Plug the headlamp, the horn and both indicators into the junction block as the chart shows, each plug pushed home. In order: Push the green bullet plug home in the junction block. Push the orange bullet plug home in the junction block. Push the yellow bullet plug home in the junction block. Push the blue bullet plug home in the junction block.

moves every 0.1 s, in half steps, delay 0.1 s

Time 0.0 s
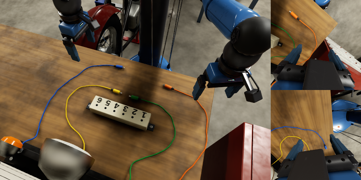C559 R452621367501600497539502592094e459586444 L558621320500600499600500509094e563582398

hold
B498503500
B492510500
B486520499
B481527498
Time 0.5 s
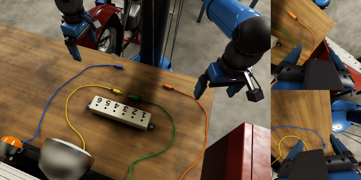C559 R454621368502600498539501592094e461586445 L561621321501600499600499509094e565582399

B478530499
B477530499
B481526499
B487518499
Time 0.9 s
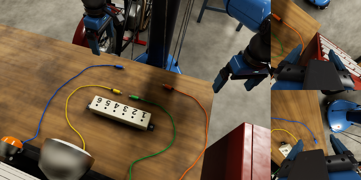C559 R473620376500600497539502592094e479586452 L579621328499600499600501509094e583582405

B494508500
hold
L492500497
hold
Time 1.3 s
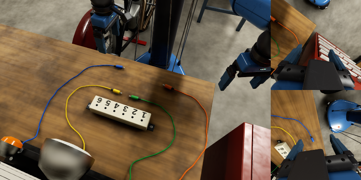C559 R474621376501600497539502592094e482586453 L580621329500600499600500509094e585582406

hold
hold
hold
hold
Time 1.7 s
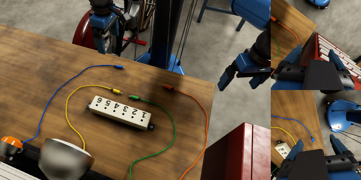C559 R474621376501600497539502592094e482586453 L580621329500600499600500509094e585582406

hold
R487502495496494496460 L490500499500490502460
R477500492487488491460 L484500500502476504460
R458500486477478486460 L474502502505458508460
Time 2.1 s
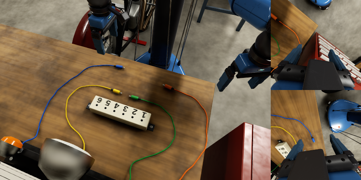C559 R472621375505600493535505594094e481586454 L578621328499600500598501517088e585582406

R440500478464466483500 L462504504505438512460
R421500471452458480460 L448504501509422515470
R411502468446454481500 L440504500513412515500
R404500467447460487500 L436504500517406514500
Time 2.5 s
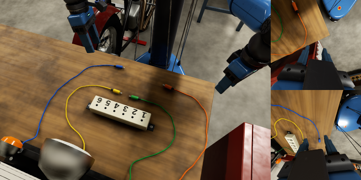C559 R458621370522593469512529595048e480586457 L570622329489599502579507561044e584581405

R407498471453468490500 L436506502522406516500
R420500477467478495500 L440504502525406514500
R436500484480488500500 L442504501529408513500
R459500490490494501500 L440502500531410513500
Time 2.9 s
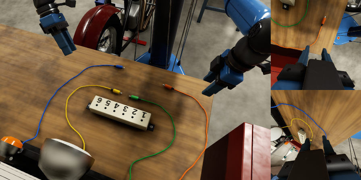C559 R439621364537578449496556583044e472585453 L555623329476597507518498598044e582581403

R480500496 L440502502533410511500
R494498499 L440504504537410509500
R498500500 L440504502541412508500
R500500500 L440502500543414508500
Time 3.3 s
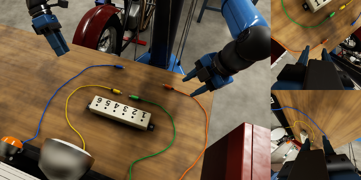C559 R434621363538576448494558581044e468584450 L542624329462592511453471583044e580580401

L440502500545416508500
L442504501549416507500
L440502502553418507500
L440502502555420505500
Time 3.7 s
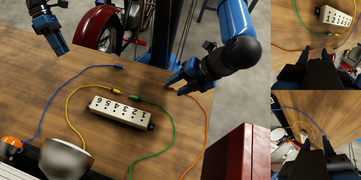C559 R434621363537577448494558581044e468584450 L528625329449585514419447524044e578579399

L440502502558422503500
L440502502560424502500
L442502499562426502500
L442508499564430502500
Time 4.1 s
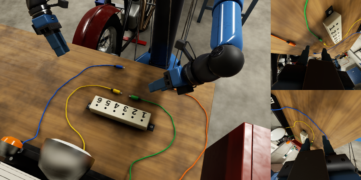C559 R434621363537577448494558581044e468584450 L513626330437575518431455444044e574576395

L442514501566432502500
L450516501560440500500
L458518502552452501500
L472512501536468501500
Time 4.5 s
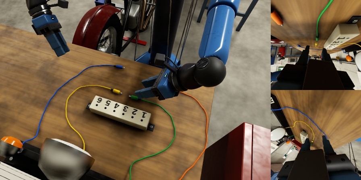C559 R434621363537577448494558581044e468584450 L502629330429567520462486409044e571574392

L484504500520482500500
L494500501508492499500
L498498500502498500500
hold
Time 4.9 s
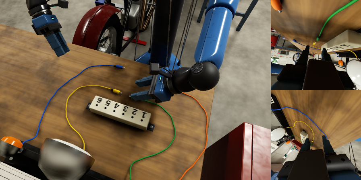C559 R434621363537577448494558581044e468584450 L499630330426564520474500403044e570573391

hold
hold
L498508498500506500484
L498518496500510500500
L498530496500508500500
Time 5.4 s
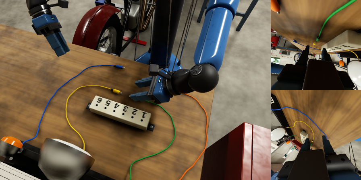C559 R434621363537577448494558581044e468584450 L499632329427564523470500405044e568570387

L500540498
L500538500
L502532502
L502520502
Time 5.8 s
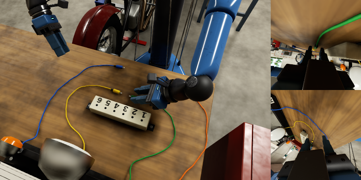C559 R434621363537577448494558581044e468584450 L499640329427564524468500405028e566566381

L500508498
L500508500
L500508500
L500508500500500498472
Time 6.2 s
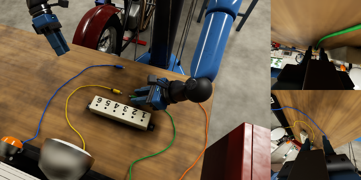C559 R435621363537577448494558581044e468584450 L499641329427564524468500405028e566564380

hold
hold
hold
hold
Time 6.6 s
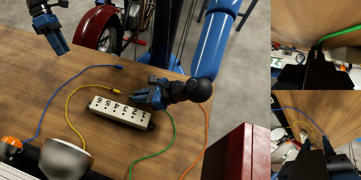C559 R435621363537577448494558581044e468584450 L499641329427564524468500405011e566564380

hold
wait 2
L498498500
L498484500
L498460500498500500500
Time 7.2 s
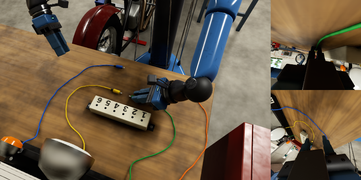C559 R434621363537577448494558581044e468584450 L499640329427564524468500405011e566565381

L496438500494502501500
L490424501482508498500
L480416498470512497500
L469414493455520492500
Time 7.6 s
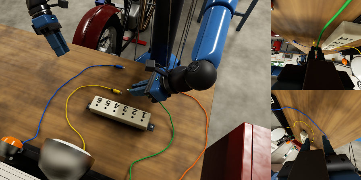C559 R434621363537577448494558581044e468584450 L497626329429568520465491407011e568571389

L461416490443526487500
L456418486438530486500
L456424486438534482500
L457436488438536478500
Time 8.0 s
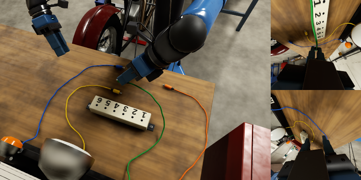C559 R434621363537577448494558581044e468584450 L488608326439579501445458428011e564573394

L457452488437536476500
L456472486441536473500
L456490486443536469500
L456498486444536465500
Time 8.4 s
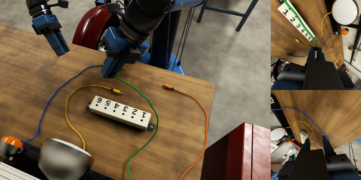C559 R434621363537577448494558581044e468584450 L479599323452585478420448470011e556571396

L459502488446536463500
L463508487448536461500
L467518489450534459500
L475538492458530460500
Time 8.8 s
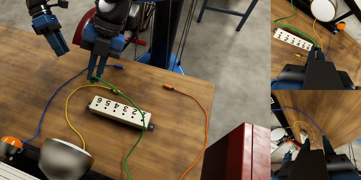C559 R434621363537577448494558581044e468584450 L470600320468583454405471513011e547569399

L485556493467524465500
L496572496478516476500
L502582500487510487500
L504576500
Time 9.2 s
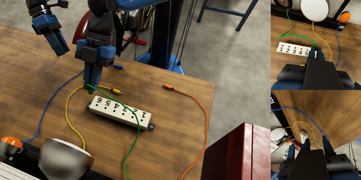C559 R434621363537577448494558581044e468584450 L467613319478577440406499533011e543568402

L502564500
L502544500
L502524502500500500500
L500510502
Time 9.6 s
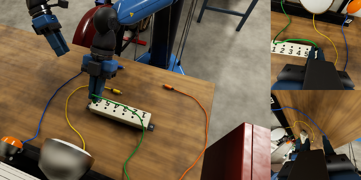C559 R434621363537577448494558581044e468584450 L467626319478576439406500534011e543568402

hold
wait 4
L502500500
hold
L502504500
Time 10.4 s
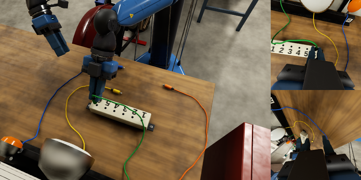C559 R434621363537577448494558581044e468584450 L467626319478576439406500534011e542568402

L502508500
L502512500
L500514500
L500516502
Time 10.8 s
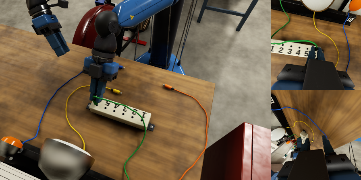C559 R434621363537577448494558581044e468584450 L467628319478576439406500534011e542568402

L500516502
L500520500
L500524500
L502526500
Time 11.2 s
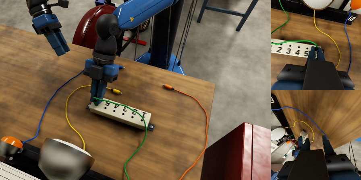C559 R435621363537577448494558581044e468584450 L467630319478576438406500534011e542567402

L502528500
L502524500
hold
hold
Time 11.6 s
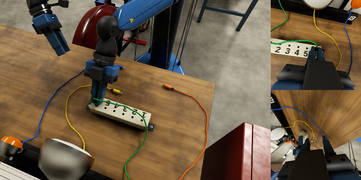C559 R435621363537577448494558581044e468584450 L467631319478575438406500534011e541567401

hold
L502514502
L502508502
L502502502
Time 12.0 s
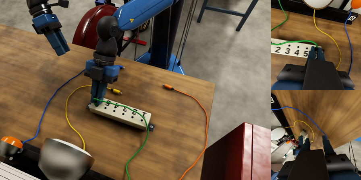C559 R435621363537577448494558581044e468584450 L467631319478575438406500534011e542567402

L502496502
L502494502
hold
hold
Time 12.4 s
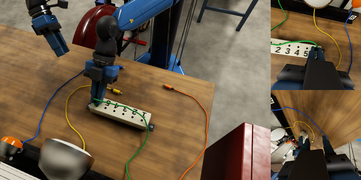C559 R434621363537577448494558581044e468585450 L467631319478577439406500534011e542567402

L500494502500500500513
hold
hold
hold
hold
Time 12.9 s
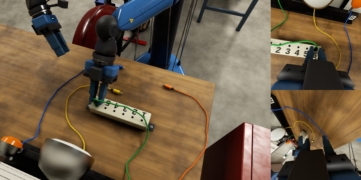C559 R434621363537577448494558581044e468584450 L467631319478577440406500534024e542567402

hold
hold
hold
L503492506
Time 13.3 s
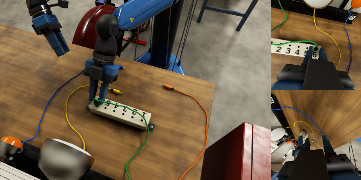C559 R434621363537577448494558581044e468584450 L467631319478577440406500534024e542567402

L507480515
L513466529
L518454537
L530460537507496505500
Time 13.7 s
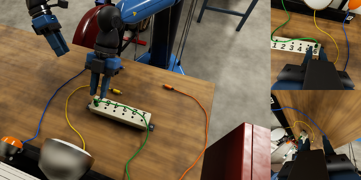C559 R434621363537577448494558581044e468584450 L469625323478577440406500534024e545571405

L545474530513492511520
L564494522524484522500
L582508518535478531500
L596514517546472536500
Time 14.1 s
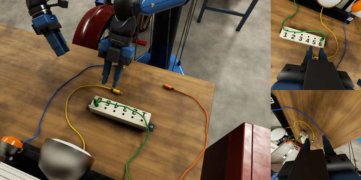C559 R434621363537577448494558581044e468584450 L481621330473581449404484524024e556578411

L602514518554466539500
L604514518558464537500
L602514520560464535500
L602512520561464530500
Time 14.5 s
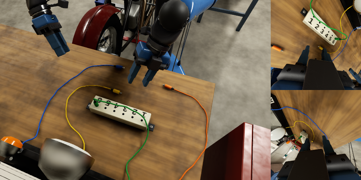C559 R434621363537577448494558581044e468584450 L503624334459587475412455488044e571583414

L602512520563464526500
L598510519564464522500
L588510518566466520500
L568508516570468515500
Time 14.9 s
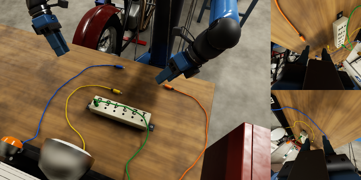C559 R434621363537577448494558581044e468584450 L525626339445583503430456444044e579584414

L545510512569470512500
L521514508563472508500
L505516508555478505500
L500508504540486502500
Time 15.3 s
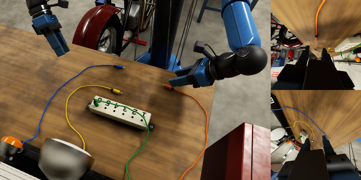C559 R434621363537577448494558581044e468584450 L533629341434568530451490414044e582580402

L500500502524492502500
L500498502510496501500
hold
hold
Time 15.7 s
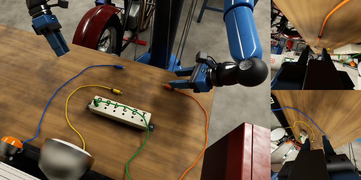C559 R434621363537577448494558581044e468584450 L533629342432564535454500411044e582579399

hold
hold
L490508497500502500484
L482518496500504500500
L488532497
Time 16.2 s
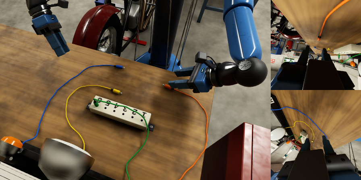C559 R434621363537577448494558581044e468584450 L532630341432564536454500411044e582579399

L496540498
L500540500
L500532500
L500520500
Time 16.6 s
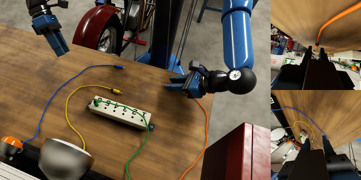C559 R434621363537577448494558581044e468584450 L530638341432564537452500412028e581577395

L500510500
hold
hold
L500504500500500498472
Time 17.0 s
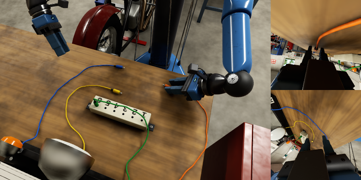C559 R434621363537577448494558581044e468584450 L530641341432564536452500412028e581576394

hold
hold
hold
hold
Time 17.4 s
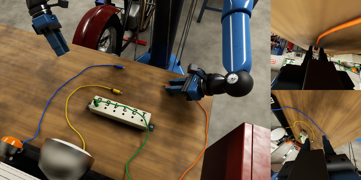C559 R434621363537577448494558581044e468584450 L530641341432564537452500412018e581576394

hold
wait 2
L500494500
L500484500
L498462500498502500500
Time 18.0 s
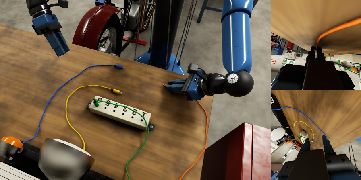C559 R434621363537577448494558581044e468584450 L530640341433564536452500412011e581577394

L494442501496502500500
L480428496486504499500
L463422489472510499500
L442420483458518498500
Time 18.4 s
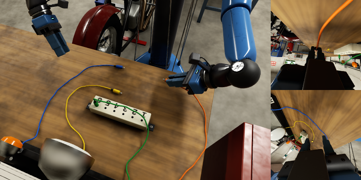C559 R434621363537577448494558581044e468584450 L528629340434567534451495413012e580579399

L425424477447522495500
L415438472439526492500
L411452470435530488500
L411472472436530486500
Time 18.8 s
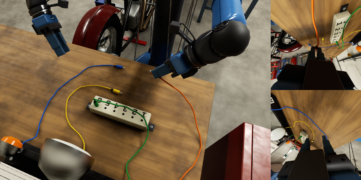C559 R434621363537577448494558581044e468584450 L513613335441580515437467430011e574579401

L413486470438532484500
L413496470440532480500
L415502470439532476500
L421508473441532471500
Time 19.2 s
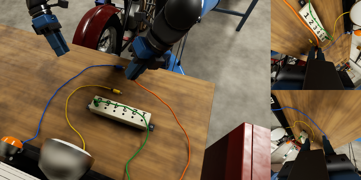C559 R434621363537577448494558581044e468584450 L493609329453587488418452469011e563576401

L431514474443532469500
L452526478444532465500
L470536485448532463500
L489546489454528464500
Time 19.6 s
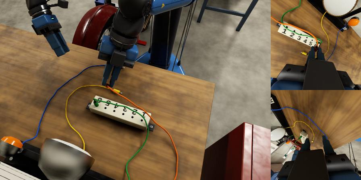C559 R434621363537577448494558581044e468584450 L478612323467585459406469510011e553574403

L501550492463522469500
L505548489476514478500
L503542486487508487500
L498528480
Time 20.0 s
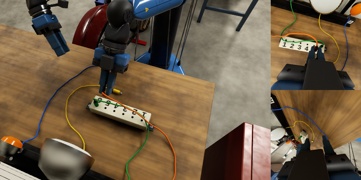C559 R434621363537577448494558581044e468584450 L476622321477578441405497532011e551574406

L494518478498500498500
L494508482
L499502492
L500498496
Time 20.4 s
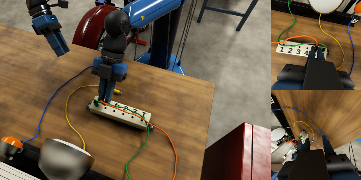C559 R434621363537577448494558581044e468584450 L475626316479576439406500533011e548571403

hold
hold
hold
hold
R506500497501502494500 L500500500496500502500
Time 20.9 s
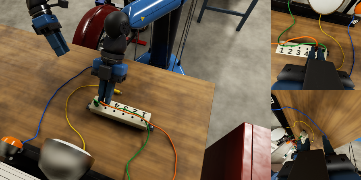C559 R434621363537577448494558581044e468584450 L474626316479576439406500533011e548571403

R513500493505504485500 L500502500492500503500
R527502485509508473500 L500504502486500505500
R536504479513510463500 L500504500481500508500
R546504474516512454500 L502506500478500506500
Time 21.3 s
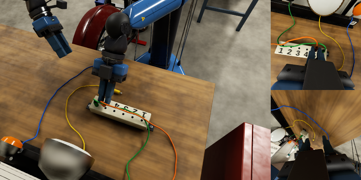C559 R439622360547573450507554584044e466583447 L474627316476571433406500533011e550573406

R548504471519514450500 L502504498480500506500
R542502476520512456500 L500504500486500505500
R531500483515508468500 L500500500492500503500
R519500490508504481500
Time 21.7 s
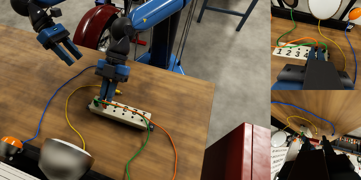C559 R448623355565560454530535589044e462581441 L474628316474561425406500533011e551575408

R510500497503502492500
L500500502
hold
hold
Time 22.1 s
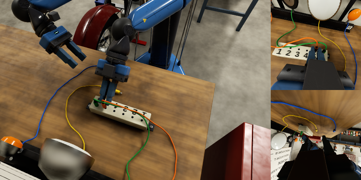C559 R450623354568557455533531589044e462581441 L475628316474560425406500533011e551575408

hold
hold
hold
L502498500
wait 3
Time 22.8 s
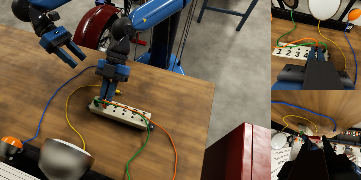C559 R450623354568558455533531589044e462581441 L475628316474560425406500533011e552575408

hold
L502500502
L502504502
L502510502
L500512502
L500514500
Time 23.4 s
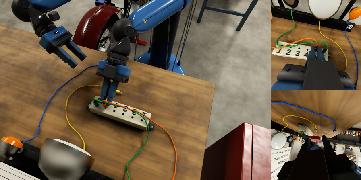C559 R450623354568558454533531589044e462581441 L475629316474560425406500533011e552575408

L502518500
L502522500
L502524500
L504526500
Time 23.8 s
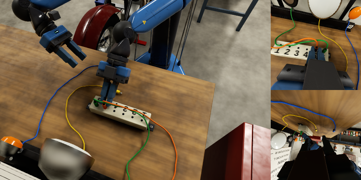C559 R450623354568557454533531589044e462581441 L475631316473559424406500533011e551575408

L504526500
hold
L504520500
hold
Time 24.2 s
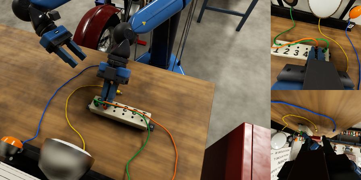C559 R450623354568557454533531589044e462581441 L475632316473558423406500533011e551575408

hold
L504514500
L504508500
L504500500
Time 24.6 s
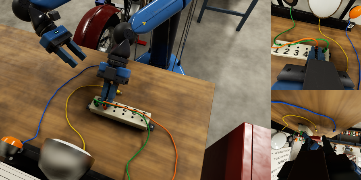C559 R450623354568558454533531589044e462581441 L475632316473559424406500533011e551575408

L502496500
L502494500
hold
hold
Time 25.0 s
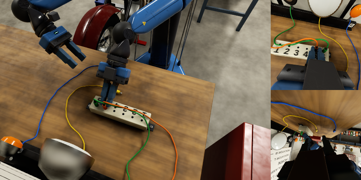C559 R450623354568558455533531589044e462581441 L475632316473561425406500533011e551575408

L502494500498500500513
hold
hold
hold
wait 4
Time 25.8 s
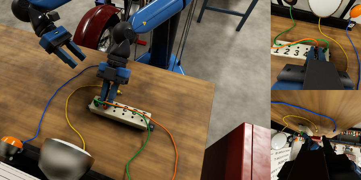C559 R450623354568557455533531589044e462581441 L475631316473560425406500533024e551575408

hold
hold
hold
hold
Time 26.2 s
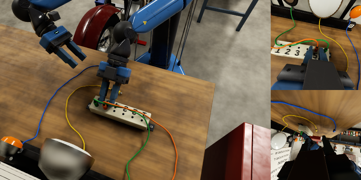C559 R450623354568558455533531589044e462581441 L475631316473560425406500533024e551575408

hold
hold
L505492510
L508484519
L513474535
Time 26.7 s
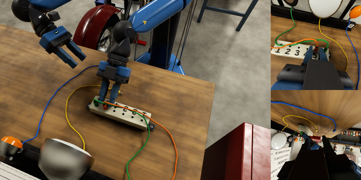C559 R450623354568558455533531589044e462581441 L475630317473560425406500533024e552576409

L518464544
L532464541
L549468530500500500540
L571478511500500500540
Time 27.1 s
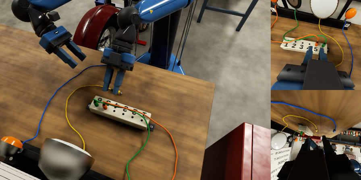C559 R450623354568557455533531589044e462581441 L480623325473560425406500534024e560581416

R502500498504498498500 L588486498500500500540
R512502495516496497500 L600488493500500500540
R527504491530492495500 L606486490500498500540
R548504481538490494500 L608486492500498500529
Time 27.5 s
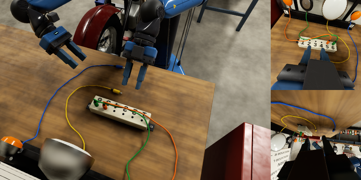C559 R451623354570559459532526591044e461580439 L498619326473561425406500534041e574585424

R565506470540490494500 L608486492
R580510458526494496500 L608486492
R588514450510498499500 L608486492
R584520452 L608486492
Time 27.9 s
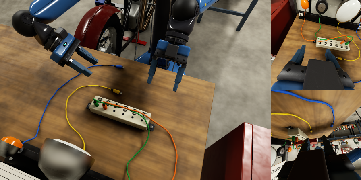C559 R465625347574564479527500596044e461576428 L522616324473561425406500533070e585587433

R570524459 L608486494
R548516471498500500500 L606486494
R526506481 L604486492
R511500491 L596486493
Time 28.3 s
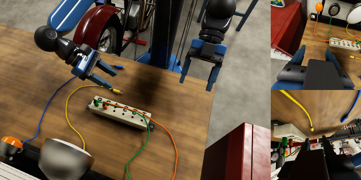C559 R481629338574564481526499597044e466574421 L549613323473561425406499533070e589587443

R504500500 L582488494
L558494497
L534496497
L516498498
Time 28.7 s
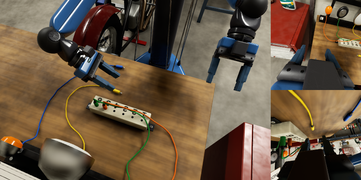C559 R482629337574564480526499597044e466574421 L564611322473561425406500534070e588586444

hold
hold
hold
hold
R500508496500510500484
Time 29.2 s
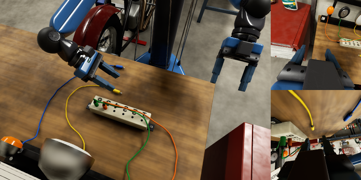C559 R482629337574564480526500597044e466574421 L566611321474561425406500533070e587586444

R497518490498518502500
R499530494498514502500
R500538498500506500500
R500540500
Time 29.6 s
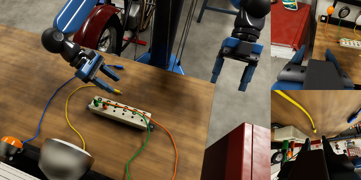C559 R482633336572564473535500594034e467575424 L566611321474561425406500533070e587586444

R498532498
R500520500
R500510500
hold
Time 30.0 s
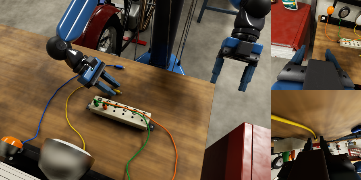C559 R482641336572564473535500594028e466574421 L566611321474561425406500533070e587586444

hold
hold
R500504502500500500472
hold
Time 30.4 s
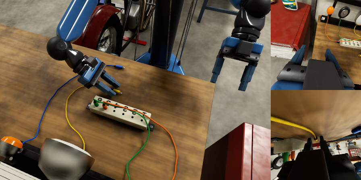C559 R482641336572564473535500594028e466574421 L566611322474561425406500533070e587586444

hold
hold
hold
hold
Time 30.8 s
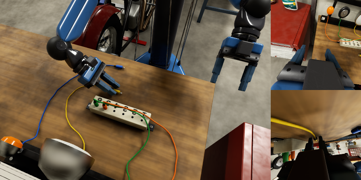C559 R482641336572564473535500594015e466574421 L566611322474561425406500533070e587586444

L500500498
hold
hold
R502494498
R502482498
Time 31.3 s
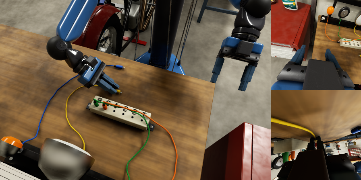C559 R482641336572564473535500594011e466574421 L566610322474561425406500533070e587586444

R502460498500500502500
R502440500496498504500
R510426495489494511500
R517422488480488520500
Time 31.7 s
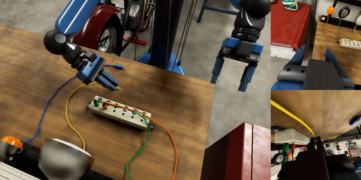C559 R482633335570565472535502594011e468576425 L566611321474561425406500533070e587586444

R526430479471480533500
R533446471464474542500
R539466468462472548500
R539482468463468552500
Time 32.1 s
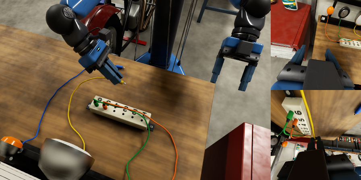C559 R487618331558574467518528594011e473578428 L566610321474561425406500533070e587586444

R537494468465466556500
R537500468467466557500
R537504468471466557500
R533508471473464559500
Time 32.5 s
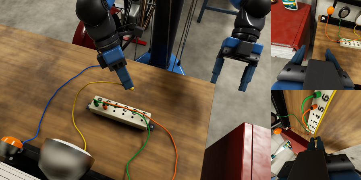C559 R496616324534584457477552582011e481579428 L566611321474561425406500533070e587586444

R526518475478464560500
R518530480482464560500
R507538487484464562500
R497540492486466562500
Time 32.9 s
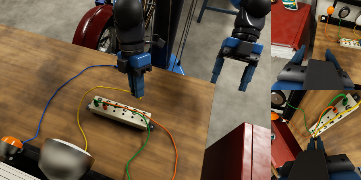C559 R502620318508585448433543561011e487579427 L566611321474561425406500533070e587586444

R491534487491470557500
R486524479495472553500
R483510467498480538500
R482502463498488524500
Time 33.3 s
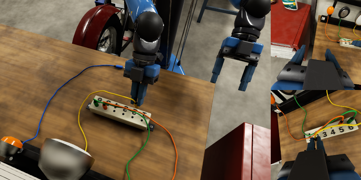C559 R500627315485579441408511538011e491578427 L566610322474561425406500533070e587586444

R487500471499494512500
R492500483500498504500
hold
hold
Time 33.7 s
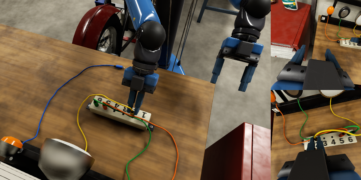C559 R497628308479577439406500533011e493575421 L566611321474561425406500533070e587586444

hold
hold
hold
hold
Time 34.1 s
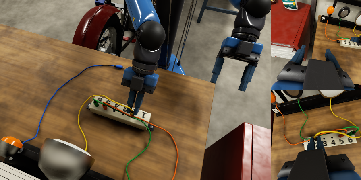C559 R497628308479577439406500533011e493575421 L566611321474561425406500533070e587586444

hold
hold
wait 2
R500500500
R502504500
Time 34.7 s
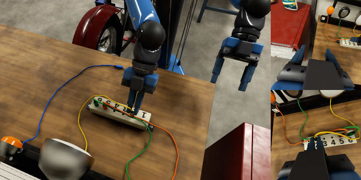C559 R497628308479577440406500533011e493575421 L566611321474561425406500533070e587586444

R502508500
R500512500
R500516500
R500520500
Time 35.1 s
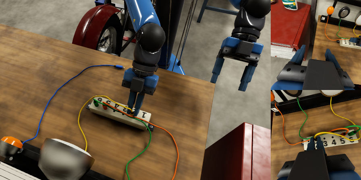C559 R498629308479577439406500533011e493575421 L566610322474561425406500533070e587586444

R500524500
R500526500
R498528500
R498524500
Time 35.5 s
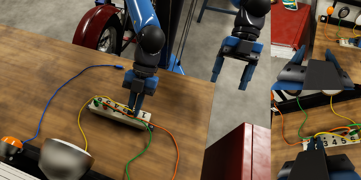C559 R498631308478575438406500533011e493575421 L566610322474560425406500533070e587586444

hold
hold
hold
R500516502
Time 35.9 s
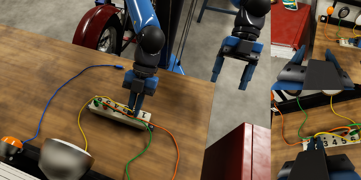C559 R498631308478575438406500533011e493575421 L566610322474560425406500533070e587586444

R500508502
R500502502
R500496502
R500494502
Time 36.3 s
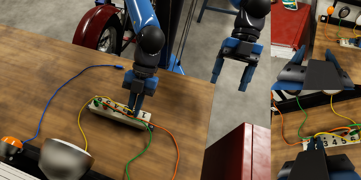C559 R498631308479576439406500533011e493575421 L566611321474561425406500533070e587587444

hold
hold
R500494502498500500513
hold
hold
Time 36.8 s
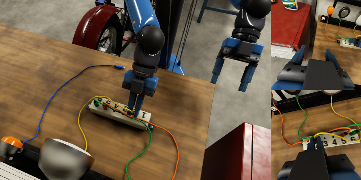C559 R498631308479577439406500533011e493575421 L566611321474561425406500533070e587586444

hold
hold
hold
R500502500
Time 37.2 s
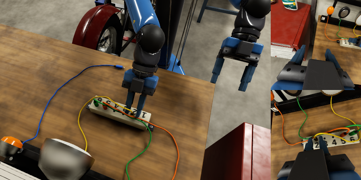C559 R498630308479576439406500533024e493575421 L566610321474561425406500533070e587586444

hold
hold
hold
hold
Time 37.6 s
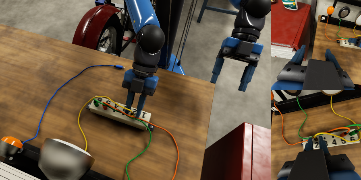C559 R498631308479576439406500533024e493575421 L566611321474561425406500533070e587586444

hold
hold
hold
hold
R503490508
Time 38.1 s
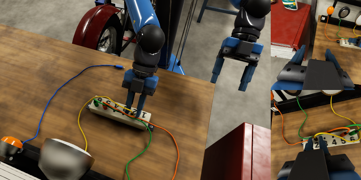C559 R498631308479576439406500533024e493575421 L566611321474561425406500533070e587586444

R506478518
R511466529
R512456537
R505462548501504494500
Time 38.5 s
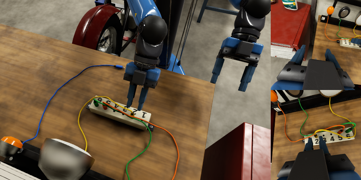C559 R499625313479576439406500533024e492577425 L566611321474561425406500533070e587586444

R495474555504508484520
R482492564507514469500
R471508571510522455500
R463516580513528443500
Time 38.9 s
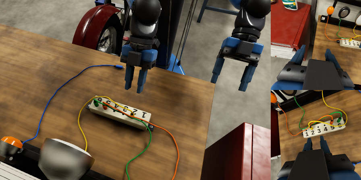C559 R497621326488582443410515541037e489582435 L566611321473561425406500533070e587586444

R462518586518532436500
R464518590524534435500
R464516588526536437500
R464514588530536439500
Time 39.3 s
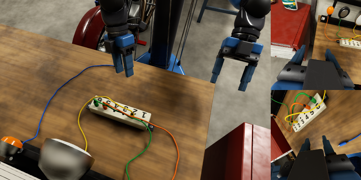C559 R489624345516588455438544564044e483585449 L566610321474561425406500533070e587586444

R466514586535536440500
R473512573537534442500
R479508556541534444500
R489508537545532446500
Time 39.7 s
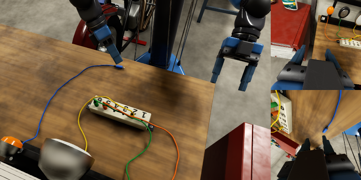C559 R483627362546584470479543588044e480586456 L566610321474561425406500533070e587586444

R500508520547530449500
R503512510544526456500
R505514506539520462500
R504508504530512475500
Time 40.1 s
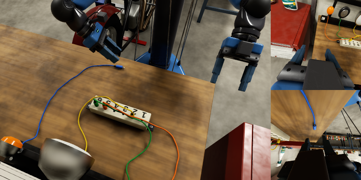C559 R483629367571568485513509599044e475585448 L566611321474561425406500533070e587586444

R502502502519508486500
R500500502507504493500
R500498502
R500498500
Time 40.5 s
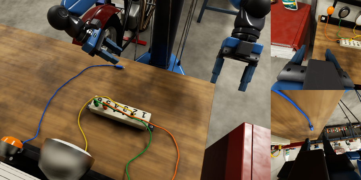C559 R483630367576564488516500599044e474584446 L566611321474561425406500533070e587586444

hold
hold
R499508492500504500484
R497518484500508500500
R497530488
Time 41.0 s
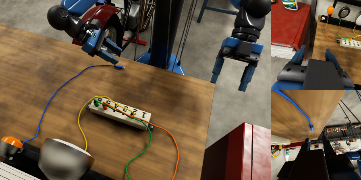C559 R483630366575564487517500598044e473584445 L566611321474561425406500533070e587586444

R500540496
R500540500
R500532500
R500520500
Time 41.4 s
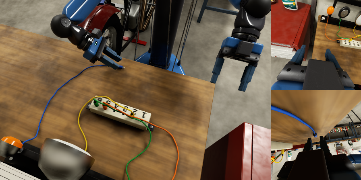C559 R483639365575564485519500598028e472584443 L566611321474561425406500533070e587586444

R500510500
R500504502
hold
R500504502500502500472
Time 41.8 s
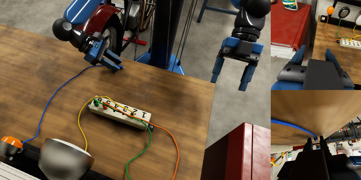C559 R483641364575564485519500598028e472583443 L566610322474561425406500533070e587586444

hold
hold
hold
hold
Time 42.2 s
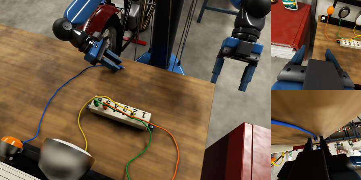C559 R483641365575564484520500598014e472584444 L566610322474561425406500533070e587586444

hold
hold
R500504496500500502500
hold
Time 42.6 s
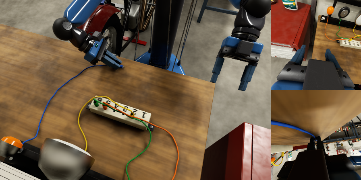C559 R483641365575564485520500598011e472584444 L566610322474561425406500533070e587586444

hold
R500494498
R500482498
R502460498
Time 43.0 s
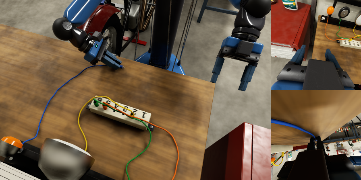C559 R482640365575565484520500598011e473584444 L566611321474561425406500533070e587587444

R504442496496498502500
R507428485487494511500
R509422469478488520500
R516430452469482531500
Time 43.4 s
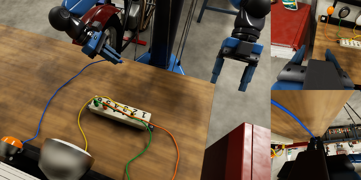C559 R483628363572567483518506598011e474584445 L566611321474561425406500533070e587586444

R518446436460476540500
R519468428456472546500
R521486428459470550500
R521496428461468554500
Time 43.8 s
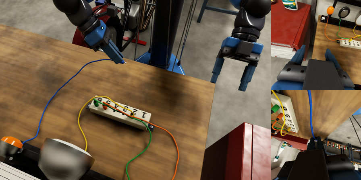C559 R487617350554580473495535593011e476584441 L566611321474561425406500533070e587586444

R519498428463468556500
R519500428465466556500
R519504428469466559500
R516514434474466561500
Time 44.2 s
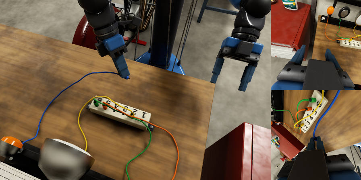C559 R491616334527587460454549574011e481582435 L566611321474561425406500533070e587586444

R511524443476466561500
R499534452480468562500
R490542459484468562500
R484534459487472555500
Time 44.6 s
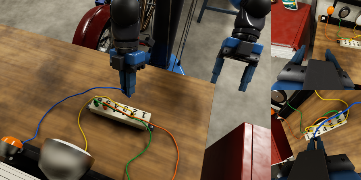C559 R494621320498585447419529550011e487580430 L566611321474561425406500533070e587586444

R482522460492480545500
R485512471497488528500
R488504483497494514500
R493502493
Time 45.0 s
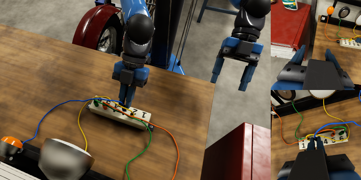C559 R491626312480577440406502534011e489578426 L566611321474561425406500533070e587586444

hold
hold
hold
hold
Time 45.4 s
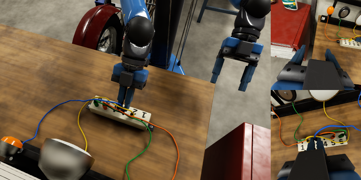C559 R490626311479576439406501533011e489577425 L566611321474561425406500533070e587586444

R500500502
hold
R500504502
R500508502
R500514502
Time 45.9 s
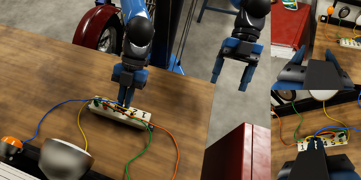C559 R490627311479576439406501533011e489578425 L566611321474561425406500533070e587586444

R500516502
R500516500
R500516500
R498520502
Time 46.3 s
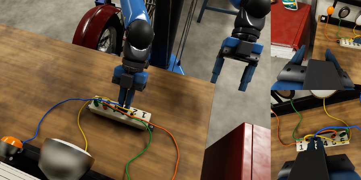C559 R490629311479576439406501533011e489577425 L566611321474561425406500533070e587586444

R498524500
R498526500
R498528500
R498524500
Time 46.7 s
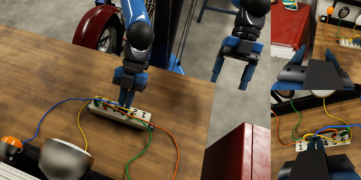C559 R490631311479575438406501533011e490577425 L566610322474560425406500533070e587586444

R498522502
hold
hold
R498516502506500499500
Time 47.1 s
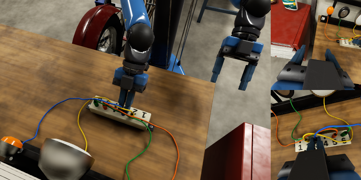C559 R490631311478575437406501533011e490577425 L566610322474560425406500533070e587586444

R498508502
R498502502
R498496502
R498494502
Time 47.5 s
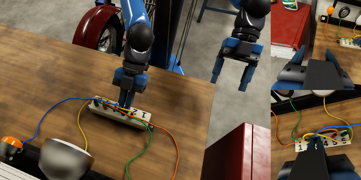C559 R490631311479576439406500533011e489578425 L566611321474561425406500533070e587587444

hold
hold
R500494502500500500513
hold
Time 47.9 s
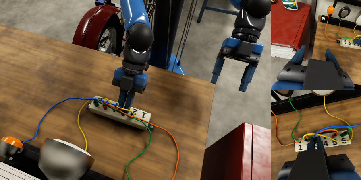C559 R490631311479577439406500533011e489577425 L566611321474561425406500533070e587587444

hold
hold
R500494504
R503488510
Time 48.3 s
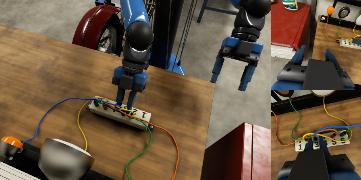C559 R490631311479577439406500533024e489577425 L566610322474561425406500533070e587586444

R508474521
R514458537
R517448549500500500540
R520450558500500500540
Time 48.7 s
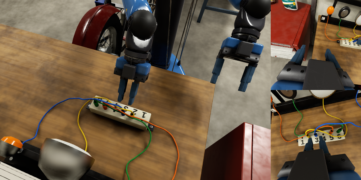C559 R492623317479577439406500533024e489580430 L566611321474561425406500533070e587586444

R520458560500500500540
R519466556500502502540
R516476545500502502540
R511486531500500500536
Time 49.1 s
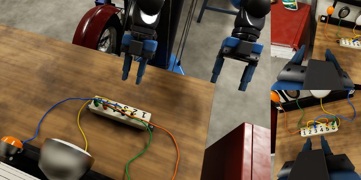C559 R497614330478576439406500533041e489583441 L566610322474561425406500533070e587586444

R506494518
R501498506
hold
hold
hold
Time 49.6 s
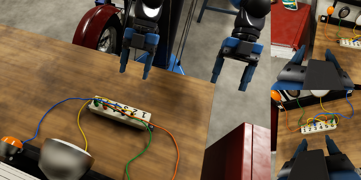C559 R498613333479576439406500533064e489584444 L566611321474561425406500533070e587586444

hold
hold
hold
hold
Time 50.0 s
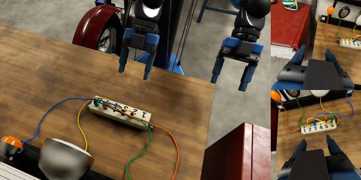C559 R498613333479576439406500533070e489584444 L566611321474561425406500533070e587586444

hold
hold
hold
hold
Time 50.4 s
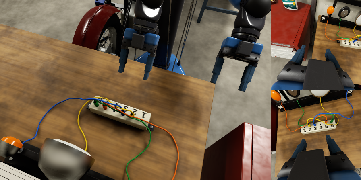C559 R498613333479576439406500533070e489584444 L566611321474561425406500533070e587586444

hold
hold
hold
hold
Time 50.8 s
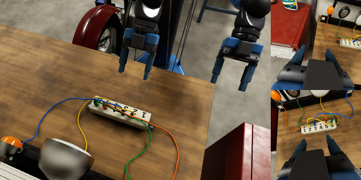C559 R498613333479576439406500533070e489584444 L566611321474561425406500533070e587586444

done
